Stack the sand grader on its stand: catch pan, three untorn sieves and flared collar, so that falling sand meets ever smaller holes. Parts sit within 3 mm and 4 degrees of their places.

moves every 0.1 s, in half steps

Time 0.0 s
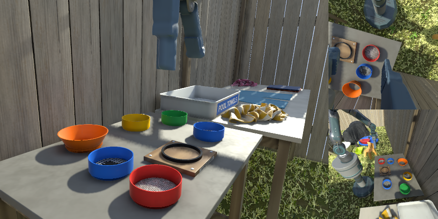C514 R503509348501600500445501416090e576385336

R503498501
E510498
E534492
E561485
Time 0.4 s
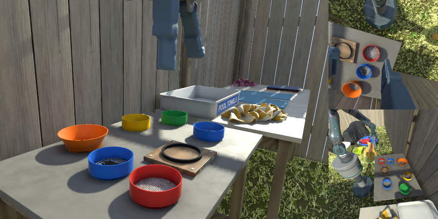C514 R503509348501600500445501416090e576385336

E577482
E571483
hold
hold
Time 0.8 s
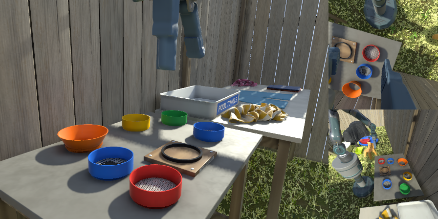C514 R503509348501600500445501416090e576385336

hold
hold
hold
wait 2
R508504526502490496487
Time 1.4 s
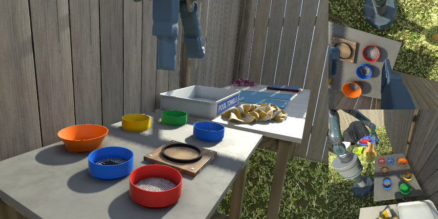C514 R503509348501600500445501416090e576385336

R515510555506480491473
R520518582509472488500
R522520596508470486460
R524522604510468484500
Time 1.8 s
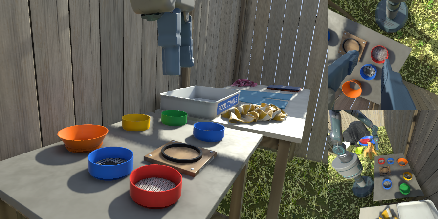C514 R505512361508600505459507409058e571388341

R526522606511466485486
R525522606511466483500
R524522605510466485488
R524522605511466485500
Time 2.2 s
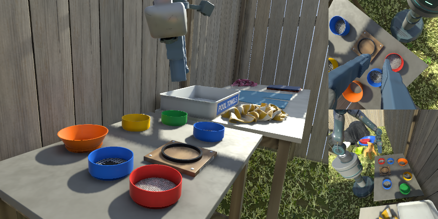C514 R510518386518597514487517402025e565392349

R523522606512466484500
R523522606513466485500
R523522605511466483500
R522520604512466484500
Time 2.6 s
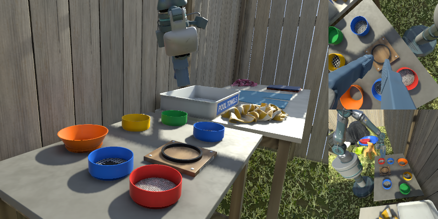C514 R515523408524594526514523404025e561397358

R520520606513466485500
R520520606512466485500
R521522606511466486500
R521522604512466484500
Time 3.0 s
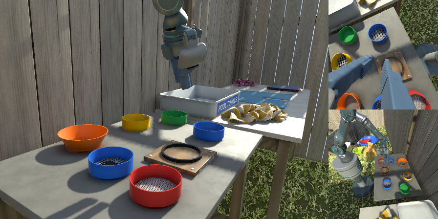C514 R519528431526589538540526412025e558403367

R519520605511466485500
R518522603512466485500
R518522605511466485500
R519524602511466483500
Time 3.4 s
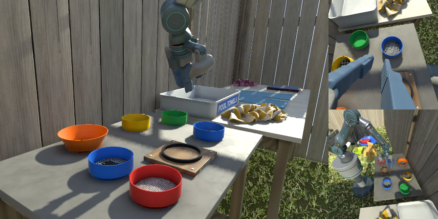C514 R523533450525584549560526424025e557410378

R518524602512466484500
R517524602512464486500
R517524601511464486500
R517526603511466485500
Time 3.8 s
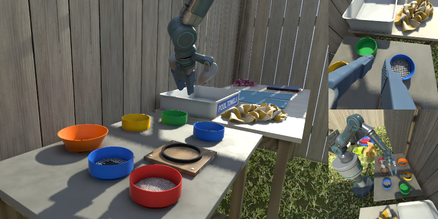C514 R527539475520577561582521446025e557418389

R516530601512466486500
R516532598511466485500
R516534594511464485500
R515538594511464484500
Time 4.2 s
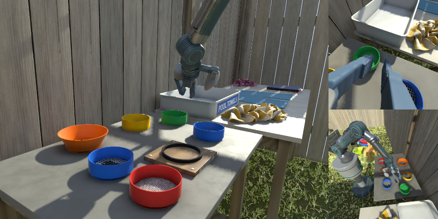C514 R530547496512571570594514469025e560429400

R514542591513466485500
R510546580511466485500
R507546565510466486500
R505542542510470488500
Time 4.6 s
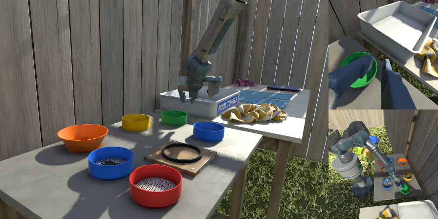C514 R533557514502565576600504494025e564443411

R500536520507476491500
R498520506
hold
R500496496502498500500
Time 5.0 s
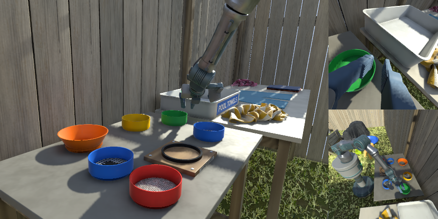C514 R533563517496563578600500505025e565448414

R500496496
hold
hold
hold
R500494496
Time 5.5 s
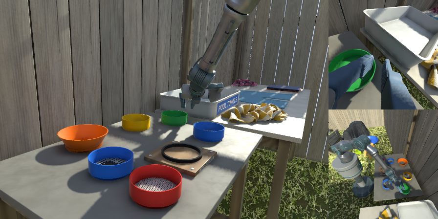C514 R533563517496563578600500505025e565448414

R502492494
hold
hold
hold
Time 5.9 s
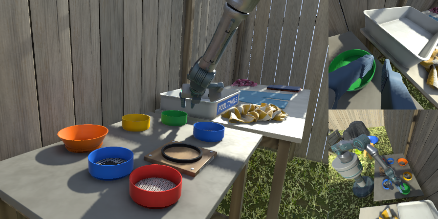C514 R533562517496562578600500505025e565447413

R492514504500502500500
R486532509
R486548507
R494548502502500500489
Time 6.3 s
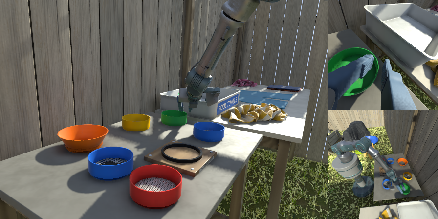C514 R530568518497563578600500504025e564454415

R496540498
R492530496
R494514496
R498504496
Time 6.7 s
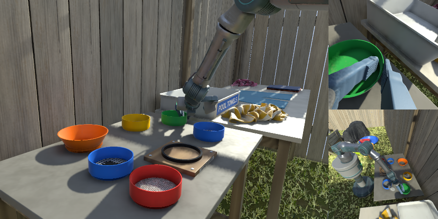C514 R529576518497562578600500504014e562461416

hold
R502496498500500500486
hold
hold
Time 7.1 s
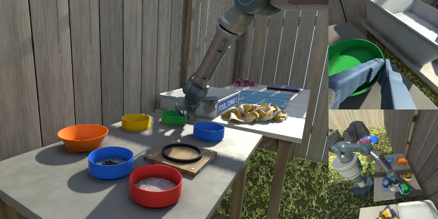C514 R529576518497562578600500504002e562461416

hold
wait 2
R501472484
R501448466
R501436436500496502500
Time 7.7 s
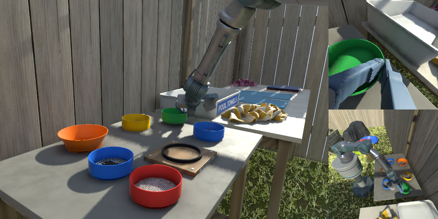C514 R529571516497562578600500505002e562455414

R500446410500494500500
R499458394500492500500
R499468388500492500500
R499476388498492500500
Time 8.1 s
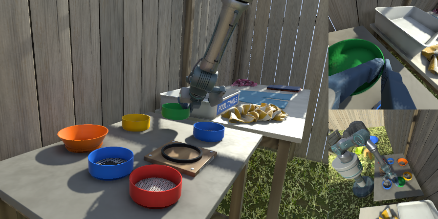C514 R529562495492562578599500511002e561438406

R498482387498494500500
R498486385500494500500
R498488385500492500500
R499490385500492500500
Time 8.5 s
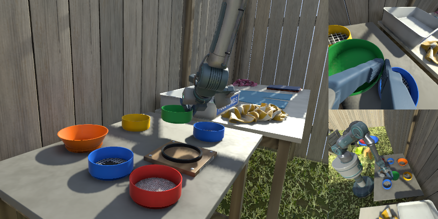C514 R528559472487562577599500516002e557428397

R499494385500492500500
R498498384500492500500
R498502386500492500500
R498512396498492500500
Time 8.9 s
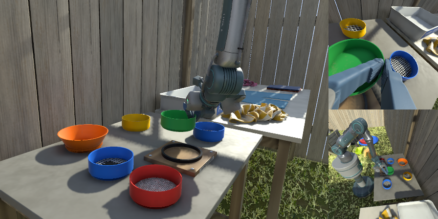C514 R528558448483562577598500522002e551424388

R498522410498492500500
R499530438500494500500
R498532465500494500500
R500520485
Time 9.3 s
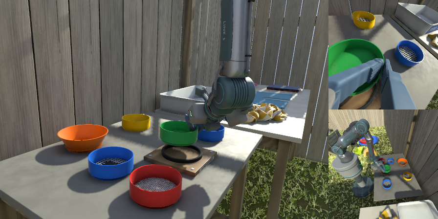C514 R528564434479562575596500527002e543429383

hold
R502498499
hold
hold
hold
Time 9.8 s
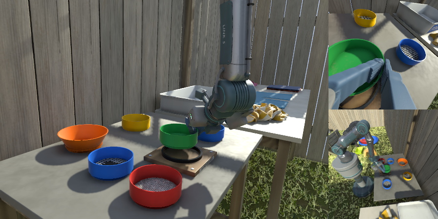C514 R528565434479563575596500527002e543429384

hold
R502498501
hold
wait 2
R509500482499500502500
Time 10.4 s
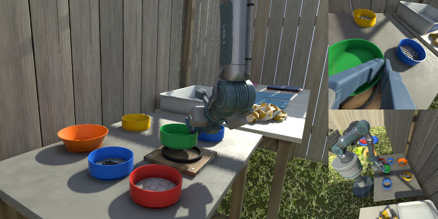C514 R528565434479563575596500527002e543430384

R515504467
R515508465
R510510476
R507510489
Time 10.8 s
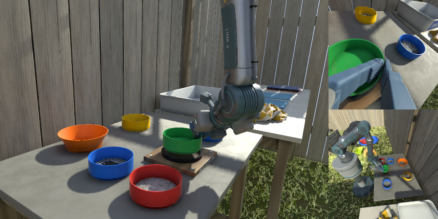C514 R530567428478563575596501527002e540432382

R503510497
R502512499
R501512498
R501508498
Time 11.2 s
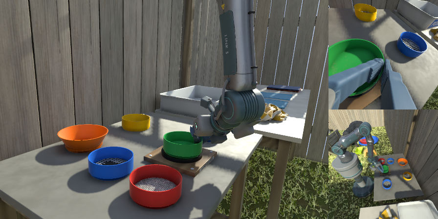C514 R531570428478563575596501527002e539435383

R501506498
R502504499
R502504499
hold
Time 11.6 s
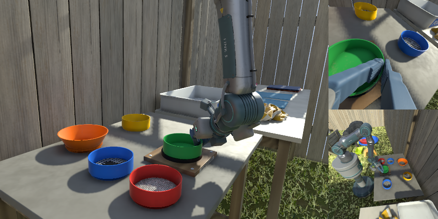C514 R531571428478563575596501527002e538436384

hold
R501498498498500499518
hold
R500498500500500500500
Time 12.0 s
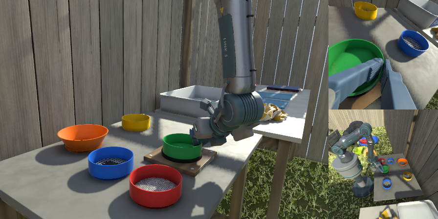C514 R530571428478563575596501527004e539436384

hold
R502498499
hold
hold
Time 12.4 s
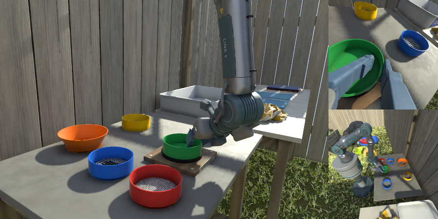C514 R530571428478563575596501527024e538436384

hold
R508458500
R513420499
R503422480500498500500
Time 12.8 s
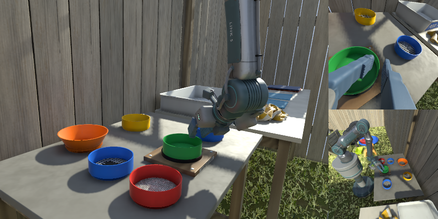C514 R532561427478563575596501527024e543428382

R484452459498496499500
R466476435498492499500
R458488418498488499500
R458496408499488498500
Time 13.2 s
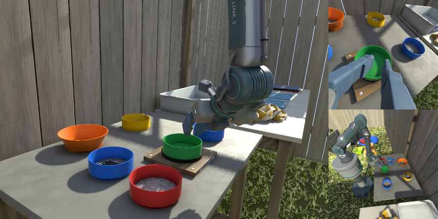C514 R525557413474564572594501534024e540421370

R456500408497488497500
R456504408496488499500
R459506411496486499500
R462510418496486498500
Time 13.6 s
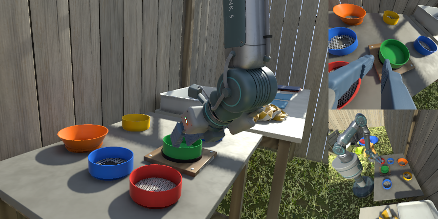C514 R516558394469566568591500542024e533421353

R468516429496488498500
R477522450496490500500
R486522471496490500500
R495512488
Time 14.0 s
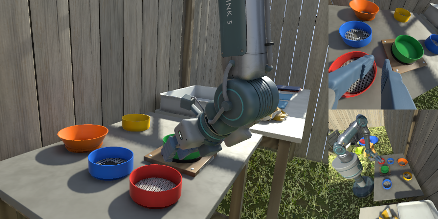C514 R511563385464568564587500549024e529424344

R500502496
R503498499
hold
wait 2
R504498502
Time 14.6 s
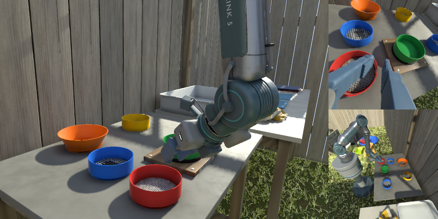C514 R511563384464568564587500549024e529424344

hold
R504498502
hold
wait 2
R503510495
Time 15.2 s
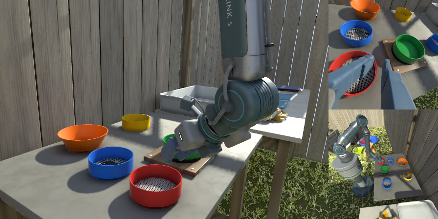C514 R511563385464568564587500549024e529424344

R505522491
R503538490
R500546496500500500490
R497544496
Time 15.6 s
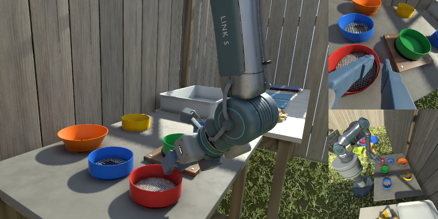C514 R511571383464568564587500549024e524432343

R495532497
R497516496
hold
hold
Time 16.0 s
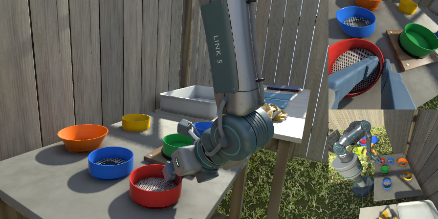C514 R510575383464568564587500549014e521437343

R502498501500500500486
hold
hold
hold
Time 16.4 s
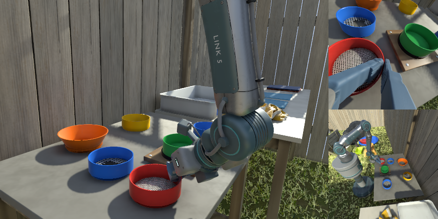C514 R510575383464568564587500549002e521437343

hold
hold
R504472502
R505442507
R514418521500506500500
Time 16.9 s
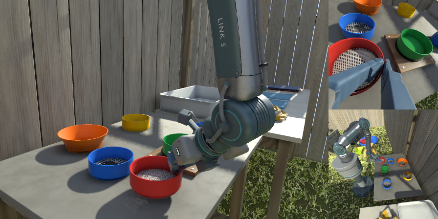C514 R510568384465568564587500549002e524432343

R524412539500510500500
R532422560500512500500
R537440577500512500500
R542460589502512501500
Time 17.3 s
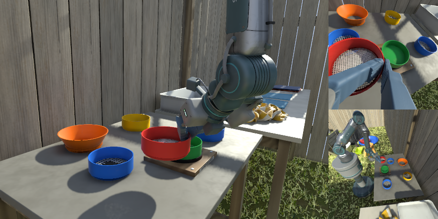C514 R517553397470568567591500541002e537415351

R543476594502512501500
R546488596502512501500
R544494593502512501500
R542500587502512501500
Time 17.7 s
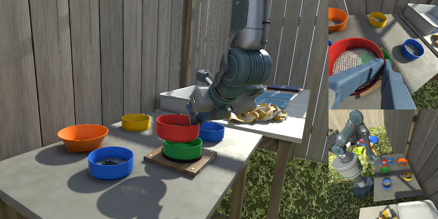C514 R526552417476568569594500533002e546413367

R537506575502510501500
R529514554500510500500
R517518533500508500500
R509512513
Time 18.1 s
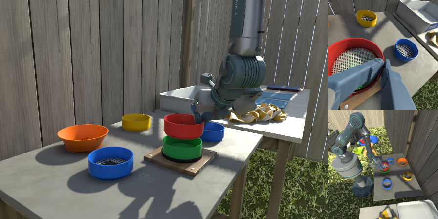C514 R530555427480568570596500528002e549416377

hold
R501498496
hold
hold
hold
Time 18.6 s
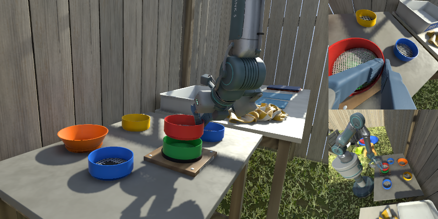C514 R531555427480568571596500527002e549417378

R501498498
R501498496
hold
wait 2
R500512500
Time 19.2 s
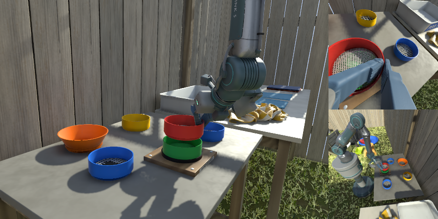C514 R531556427480568571596500527002e549417377

R500526500
R500526500
R501516498
R501510496
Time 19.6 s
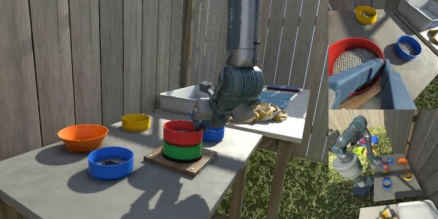C514 R530561427480568571596500527002e546422380

R503508497
R502504499
R500500500
R500500500
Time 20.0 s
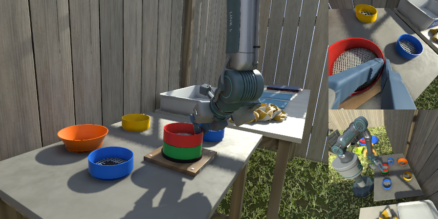C514 R531562427480568571596500527002e545423380

hold
hold
hold
R502496499500500500518
hold
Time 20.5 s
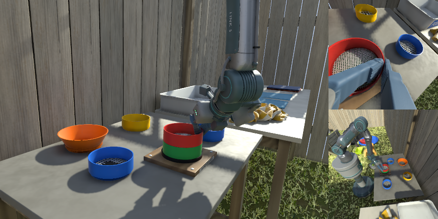C514 R531562427480568571596500527004e545424380

hold
R501498498
hold
hold
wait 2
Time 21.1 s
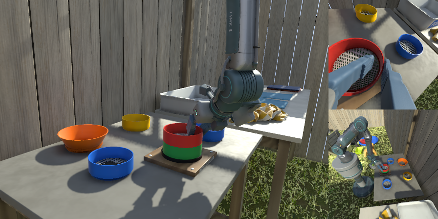C514 R530562427480568571596500527024e545423380

R508456500
R517422507
R530428525499502502500
R538462550500506500500
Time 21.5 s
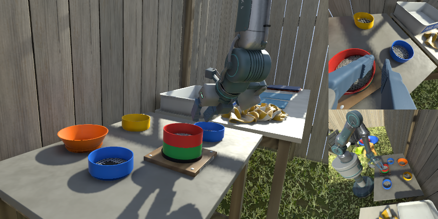C514 R535550431480568571596500526024e554413378

R550490577500512500500
R559504591502514500500
R568512596502516500500
R569516593502516500500
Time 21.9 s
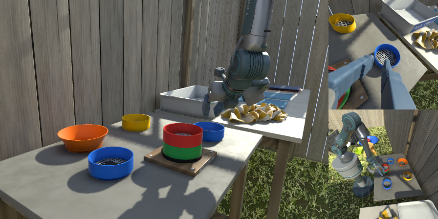C514 R547552450488568573599500516024e564414389

R567520593504516501500
R564522592504516499500
R559524583502516498500
R550526572502516500500
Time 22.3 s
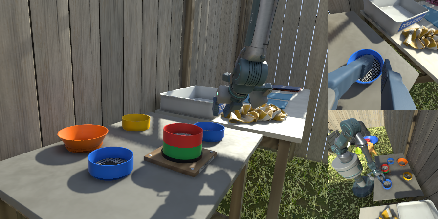C514 R560558469496567574600500505024e572421401

R537528550502514500500
R523528531502512500500
R510516512
hold
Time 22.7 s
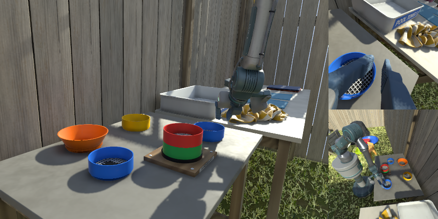C514 R564563476501566575600500499024e574427407

hold
hold
hold
hold
R496510488
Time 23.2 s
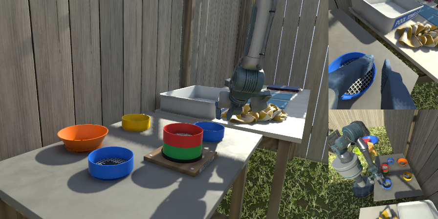C514 R564563476501566575600500499024e574427407

R494526482
R494540484
R494546492502500500490
R494544496
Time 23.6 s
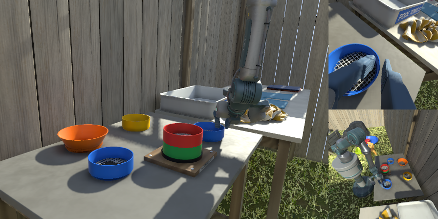C514 R563572473501566575600500498015e570434410

R492532498500500500500
R494514498
hold
hold
R502498498500500500486
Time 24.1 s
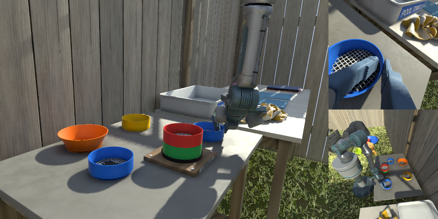C514 R562575473501566575600500498014e568439411

hold
hold
R500496498
hold
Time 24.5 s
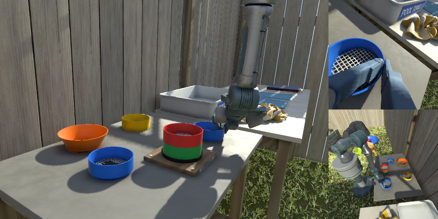C514 R562576473501566575600500498002e568439411

hold
hold
R498470496
R496440490500498500500
R488416478500494500500
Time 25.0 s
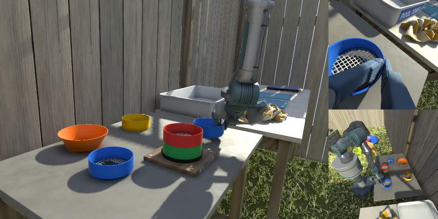C514 R561570473501566575600500499002e569434409

R479408466500490500500
R468412452500488500500
R459424439500488500500
R453438428500490500500
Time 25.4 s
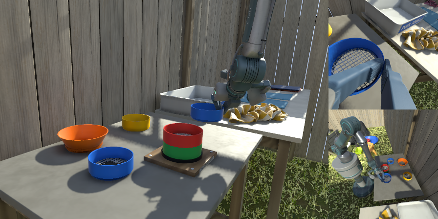C514 R556554465496566575600500506002e570417397

R449448420500490500500
R447460417500488500500
R446468416500488500500
R444474414500488500500
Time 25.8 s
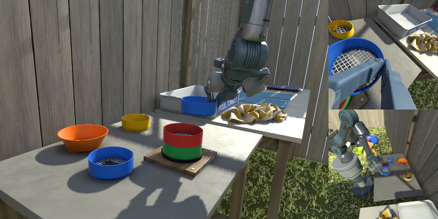C514 R544544447489566575599499515002e565408383

R444480413500488500500
R447494418500488500500
R454506432500488500500
R469522454498488500500
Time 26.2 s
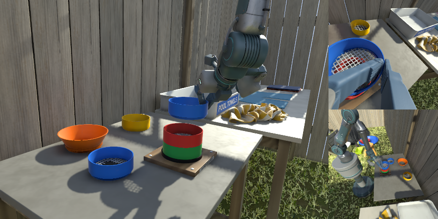C514 R533542430484566574597498523002e557406372

R483528477
R496520493499496502500
hold
R502498499
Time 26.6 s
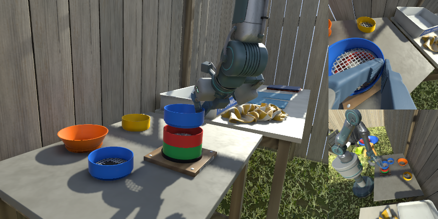C514 R530547427480566573596499527002e553410373

hold
R501500498
R502514499
R502526501499500502500
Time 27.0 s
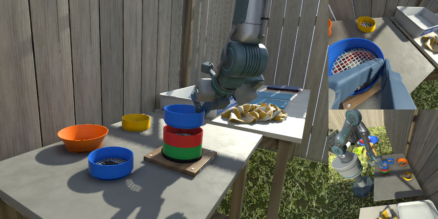C514 R530548427480566572596499527002e552411373

R502526501
R502518499
R503510497
R502506499
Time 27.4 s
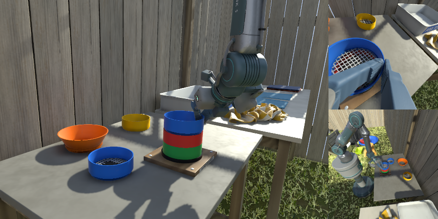C514 R531552427480566572596500527002e550415376

R501504498
R501502498
hold
hold
hold
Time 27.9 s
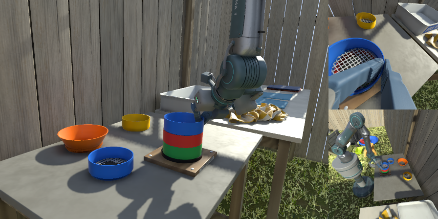C514 R531553427480566572596500527002e549416376

R502498501500500500518
hold
hold
hold
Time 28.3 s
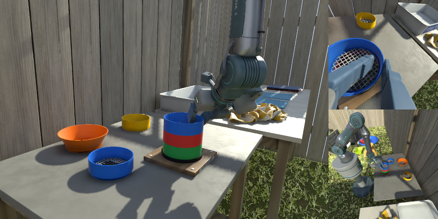C514 R531554427480566572596500527024e549416377

hold
hold
R508456500
R511422505
R498430522
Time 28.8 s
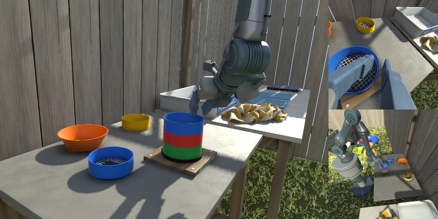C514 R532544428480566572596500527024e555409373

R477466548
R457494573
R450506586502500501500
R449512588
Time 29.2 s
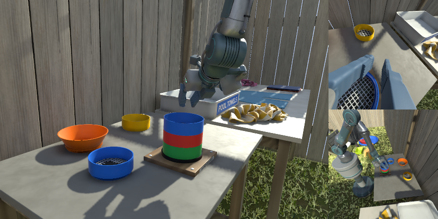C514 R524543442480566572596500527024e558409377

R449514588504500501500
R449516588
R449518588
R449520588503500503500
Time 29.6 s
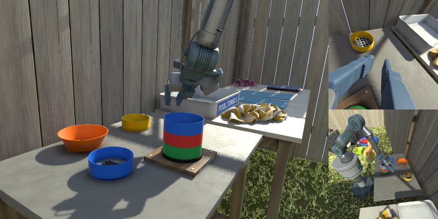C514 R511547463480565573596499527024e555418386

R449520588
R448522587
R448522588504500501500
R448524586
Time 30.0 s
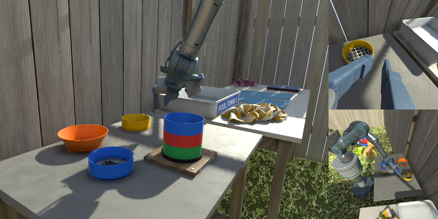C514 R501552480480564574597500526024e551431394

R449526582
R453528574
R460528566503500503500
R471528548
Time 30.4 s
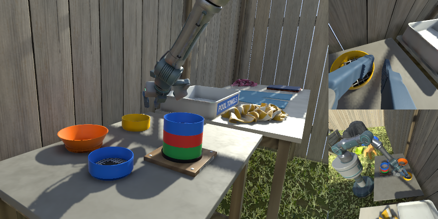C514 R491559499480563575597500526024e548447401

R482524528
R491514512
hold
R501498496
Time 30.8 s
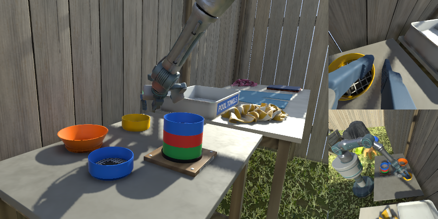C514 R489562502479562575597500526024e547454403

hold
hold
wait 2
R503498495
hold
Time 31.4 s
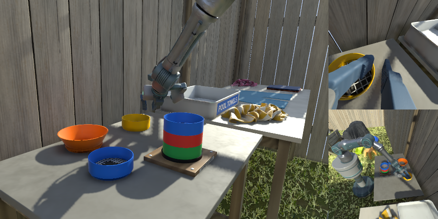C514 R489562501479562576597500526024e547454403

R501496496
hold
hold
R497512487
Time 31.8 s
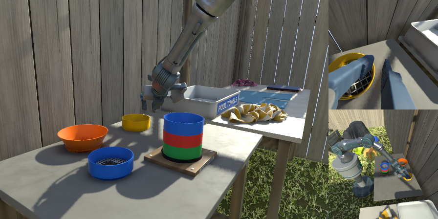C514 R489562501479562576597500526024e547454403

R495528480
R494544484502500499500
R496546493502500500489
R495544495
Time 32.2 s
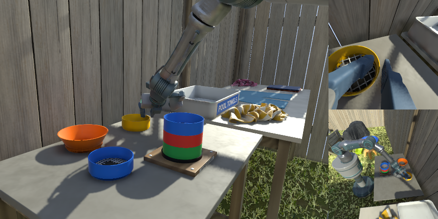C514 R487571499480562576597500526024e545460403

R495530497
R495514497
hold
hold
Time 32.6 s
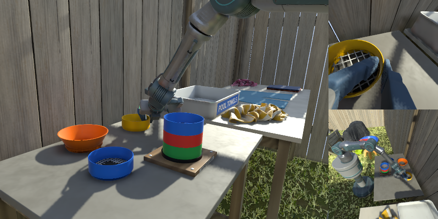C514 R486576499479562576597500526013e544465403

R503494497500500500487
hold
hold
R500496498
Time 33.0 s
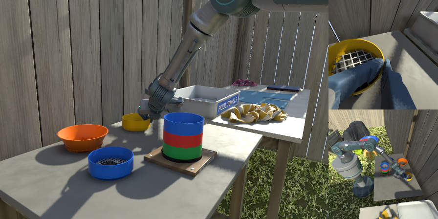C514 R486576499479562576597500526002e544464403

hold
hold
hold
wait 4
R506468491
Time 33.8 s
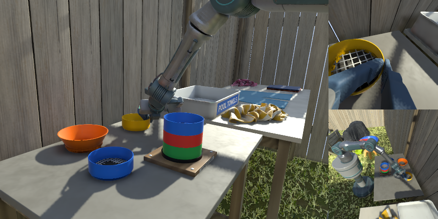C514 R486575499480562576597500526002e544465403

R511440482
R522418464
R532416446
R542418432
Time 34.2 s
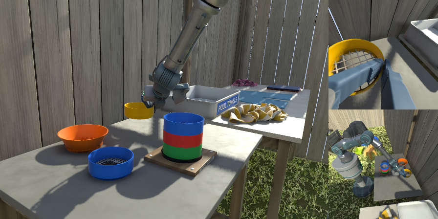C514 R490561492479562576596501526002e546447399

R548428424500500498500
R550436418
R552442414
R555446413
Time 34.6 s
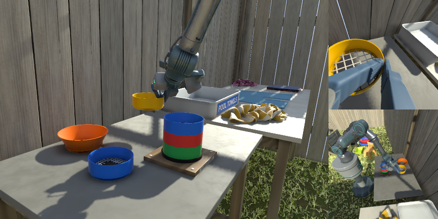C514 R502546474479561576596500527002e551427390

R555450411498500499500
R555454411
R557456410
R558460408
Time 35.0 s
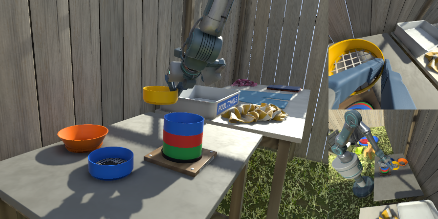C514 R513536455478562576596500527002e557412380

R556464407
R558470406
R558478406
R555496413
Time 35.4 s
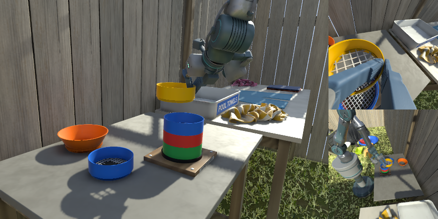C514 R525530436478562576596500527002e562401369

R545514427
R530530452
R515536475
R506526491
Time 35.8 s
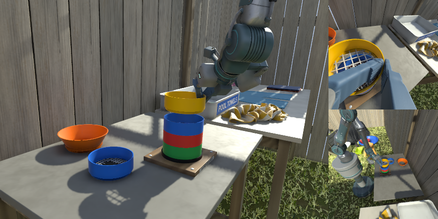C514 R530537427479562576596500527002e559403368

hold
hold
hold
hold
hold
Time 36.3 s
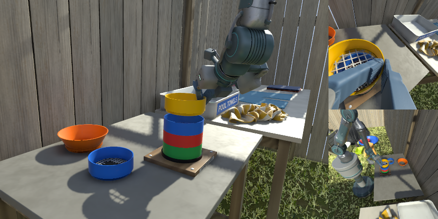C514 R530537427479562576596500527002e558404368

hold
R502498501
hold
R500498500
hold
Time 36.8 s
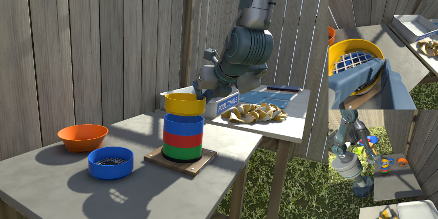C514 R530537427479562576596500527002e558404369

hold
R502512499
R502526499
R500526500500498500500
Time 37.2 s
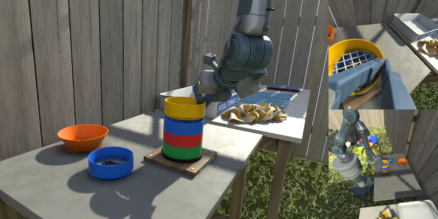C514 R531540427479562576596500527002e556406370

R501516498
R503510497500500500500
R503508497
R502504499
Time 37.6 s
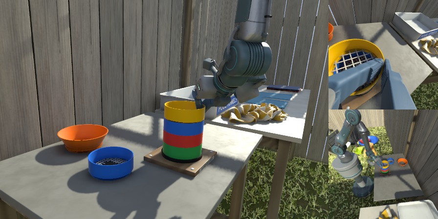C514 R530544427479562576596500527002e553409372

R502502501
hold
hold
hold
R501498498500500500518
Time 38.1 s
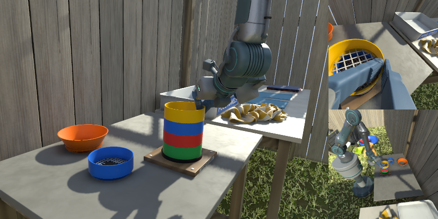C514 R530544428479562576596500527002e553410372

hold
hold
hold
hold
hold
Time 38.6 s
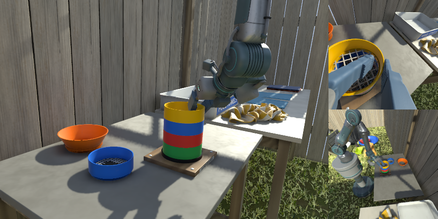C514 R530544428479562575596499527024e553410372

R508456500
R510420501
R485424500499504504500
R452456501498508506500
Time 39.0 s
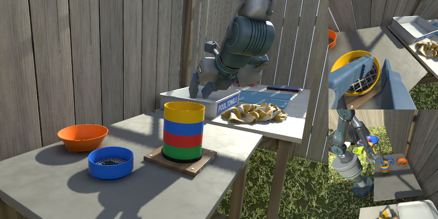C514 R529532428479562576597501526024e561400366

R415482503498514510500
R399492502499520516500
R392498501497522520500
R396500500496522520500
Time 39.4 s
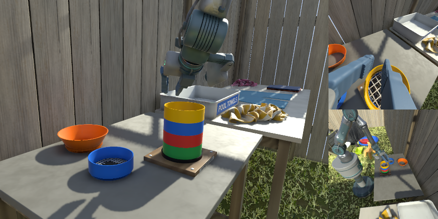C514 R507531429484562577599512511024e554403361

R396502501496520520500
R396506502498520520500
R395512503497520519500
R397520502497520519500
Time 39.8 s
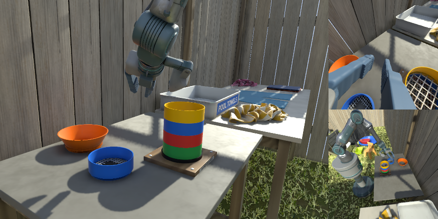C514 R485534429488561578597526495024e543412359

R402532504498520520500
R410546504497522519500
R420564503497520520500
R437576503498520520500
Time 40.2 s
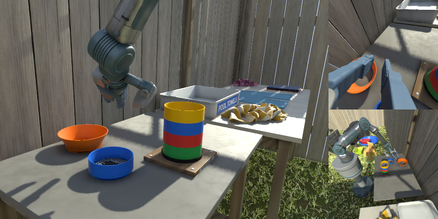C514 R467543430492562578591537481024e530429359

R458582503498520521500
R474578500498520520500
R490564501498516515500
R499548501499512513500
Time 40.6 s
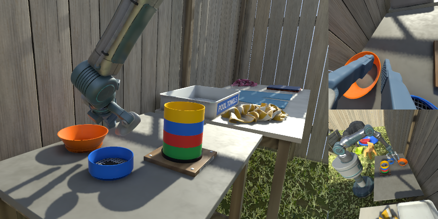C514 R460561430496562578581548466024e522446360

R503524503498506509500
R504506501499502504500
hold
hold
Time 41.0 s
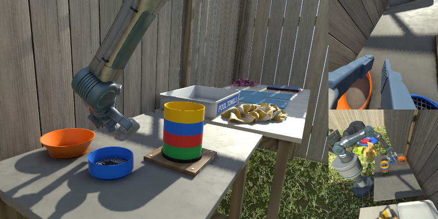C514 R460563430496562578579550464024e521449360

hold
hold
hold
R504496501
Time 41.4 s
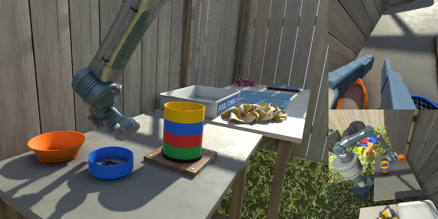C514 R460563430496562578579550464024e521449360

hold
hold
hold
R492498478500504500500
R480498455500510500500
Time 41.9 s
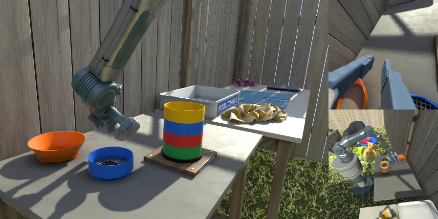C514 R460563429497562578578550464024e520449359

R468498431500512500500
R463498421500510500500
R462498420500510500500
R467498430500510500500
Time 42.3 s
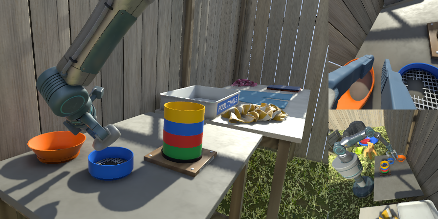C514 R453563416502562578576550458024e516455349

R477498445500508500500
R485498461500506500500
R493498481
hold
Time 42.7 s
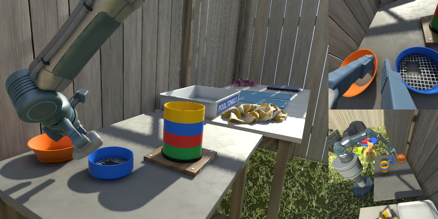C514 R448563405507562578573550454024e514459344

R503496499
hold
hold
hold
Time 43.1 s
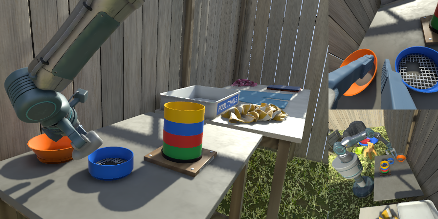C514 R448563404507562578573550454024e514459344

R495508511
R487520520
R481534523
R480538518500500500490
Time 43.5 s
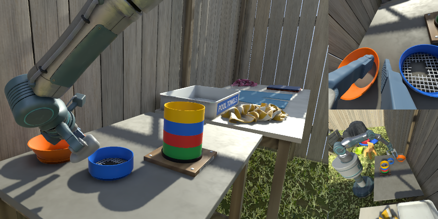C514 R445568408507562578573550454024e513466345

R481534516
R482522515
R490508508
R499500502
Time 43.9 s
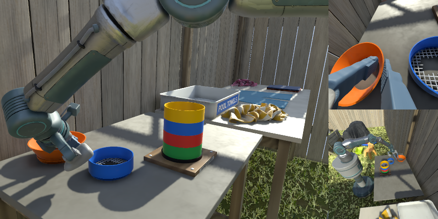C514 R441573410508562578573549453014e512477347

hold
R503496499499500502486
hold
hold
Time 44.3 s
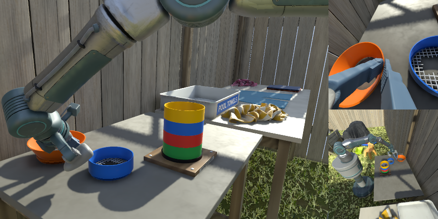C514 R441573410507562578573550453002e512477347

hold
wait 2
R508470502
R515440502
R531414503
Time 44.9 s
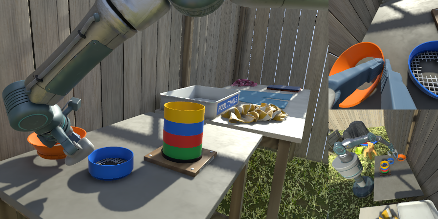C514 R442568411507562578573550454002e513470347

R552408504500498500500
R570408506
R581416506498498499500
R590426508
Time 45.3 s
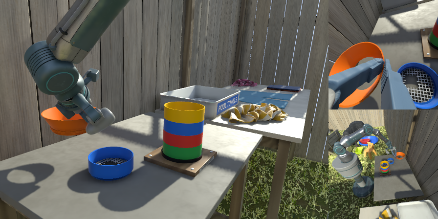C514 R454550411505563578574550455002e520443348

R595434508499500497500
R598440508499498497500
R601442507
R605446509
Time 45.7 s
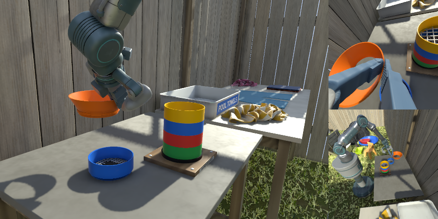C514 R472538413504563577576549457002e531422349

R606450508498500499500
R606454508498498499500
R606456509
R609460510501498498500
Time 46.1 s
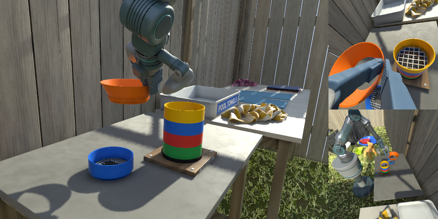C514 R496527414502564577576549457002e546406349

R610464509
R611468508498498499500
R608476509
R602494508500498500500
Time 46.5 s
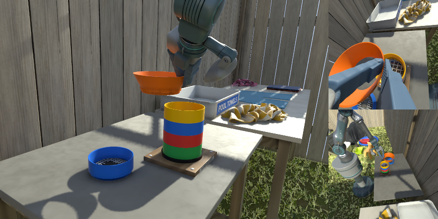C514 R519521416501565576578548459002e561395350

R586512506501498498500
R558526505
R529532502
R510522500498500499500
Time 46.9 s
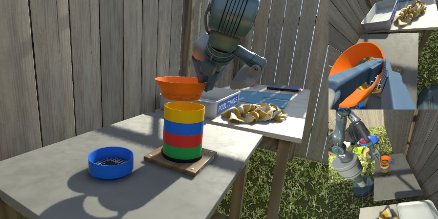C514 R532526417500564577578547460002e562395353

hold
hold
hold
R508502496502500501500
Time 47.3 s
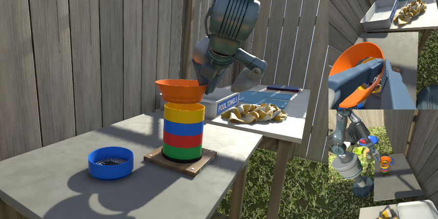C514 R533527417500565576579547460002e562395354

R513504493
R513506493
R511506496
R507508498
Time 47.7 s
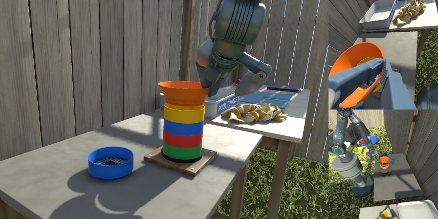C514 R535528416500564577579547460002e561396354

R504508498
R501510498
R501512498
R501510498
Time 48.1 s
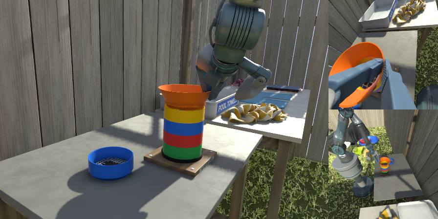C514 R535531416500564576579547460002e558398355

R503506500
R503504500
R503502500
R501500498
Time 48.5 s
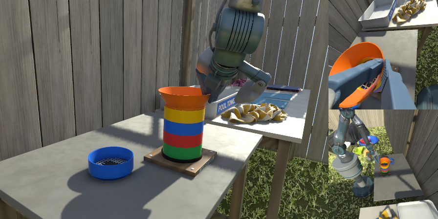C514 R535533416500564576579547460002e557399356

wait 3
R503498500
R503498500500500500518
hold
hold
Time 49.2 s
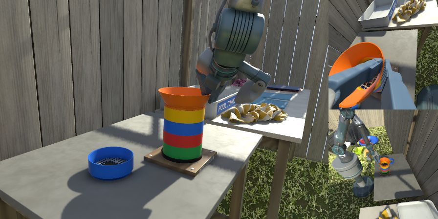C514 R535533416500565576579547460012e557399356

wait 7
R501498498
hold
hold
hold
R513484493
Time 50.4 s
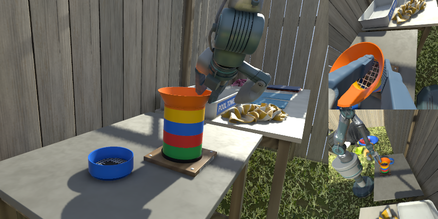C514 R535533416500564576579547460024e557399356

R524466486
R533448481
R534440476
R523440462
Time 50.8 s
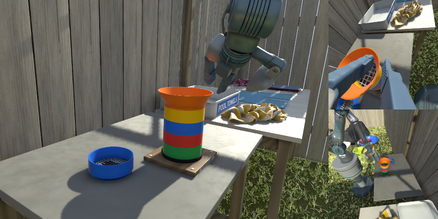C514 R541524412500564576579547460024e567391350

R507446449
R501458452
R501472467
R503486484
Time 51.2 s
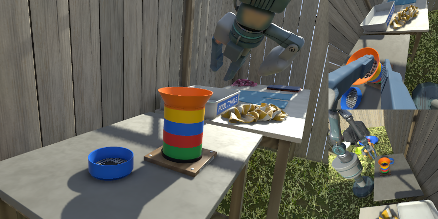C514 R542515404500564577579547460024e577386342

hold
hold
hold
hold
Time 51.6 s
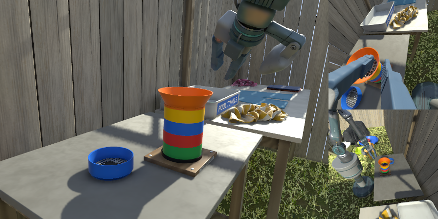C514 R542514403500564576579547460024e577385341

hold
hold
hold
hold
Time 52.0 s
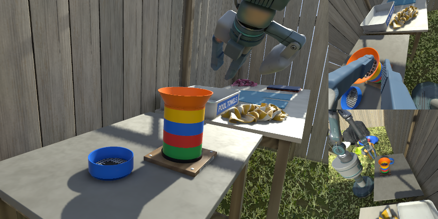C514 R542514403500564577579547460024e577385341

hold
hold
hold
hold
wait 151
done
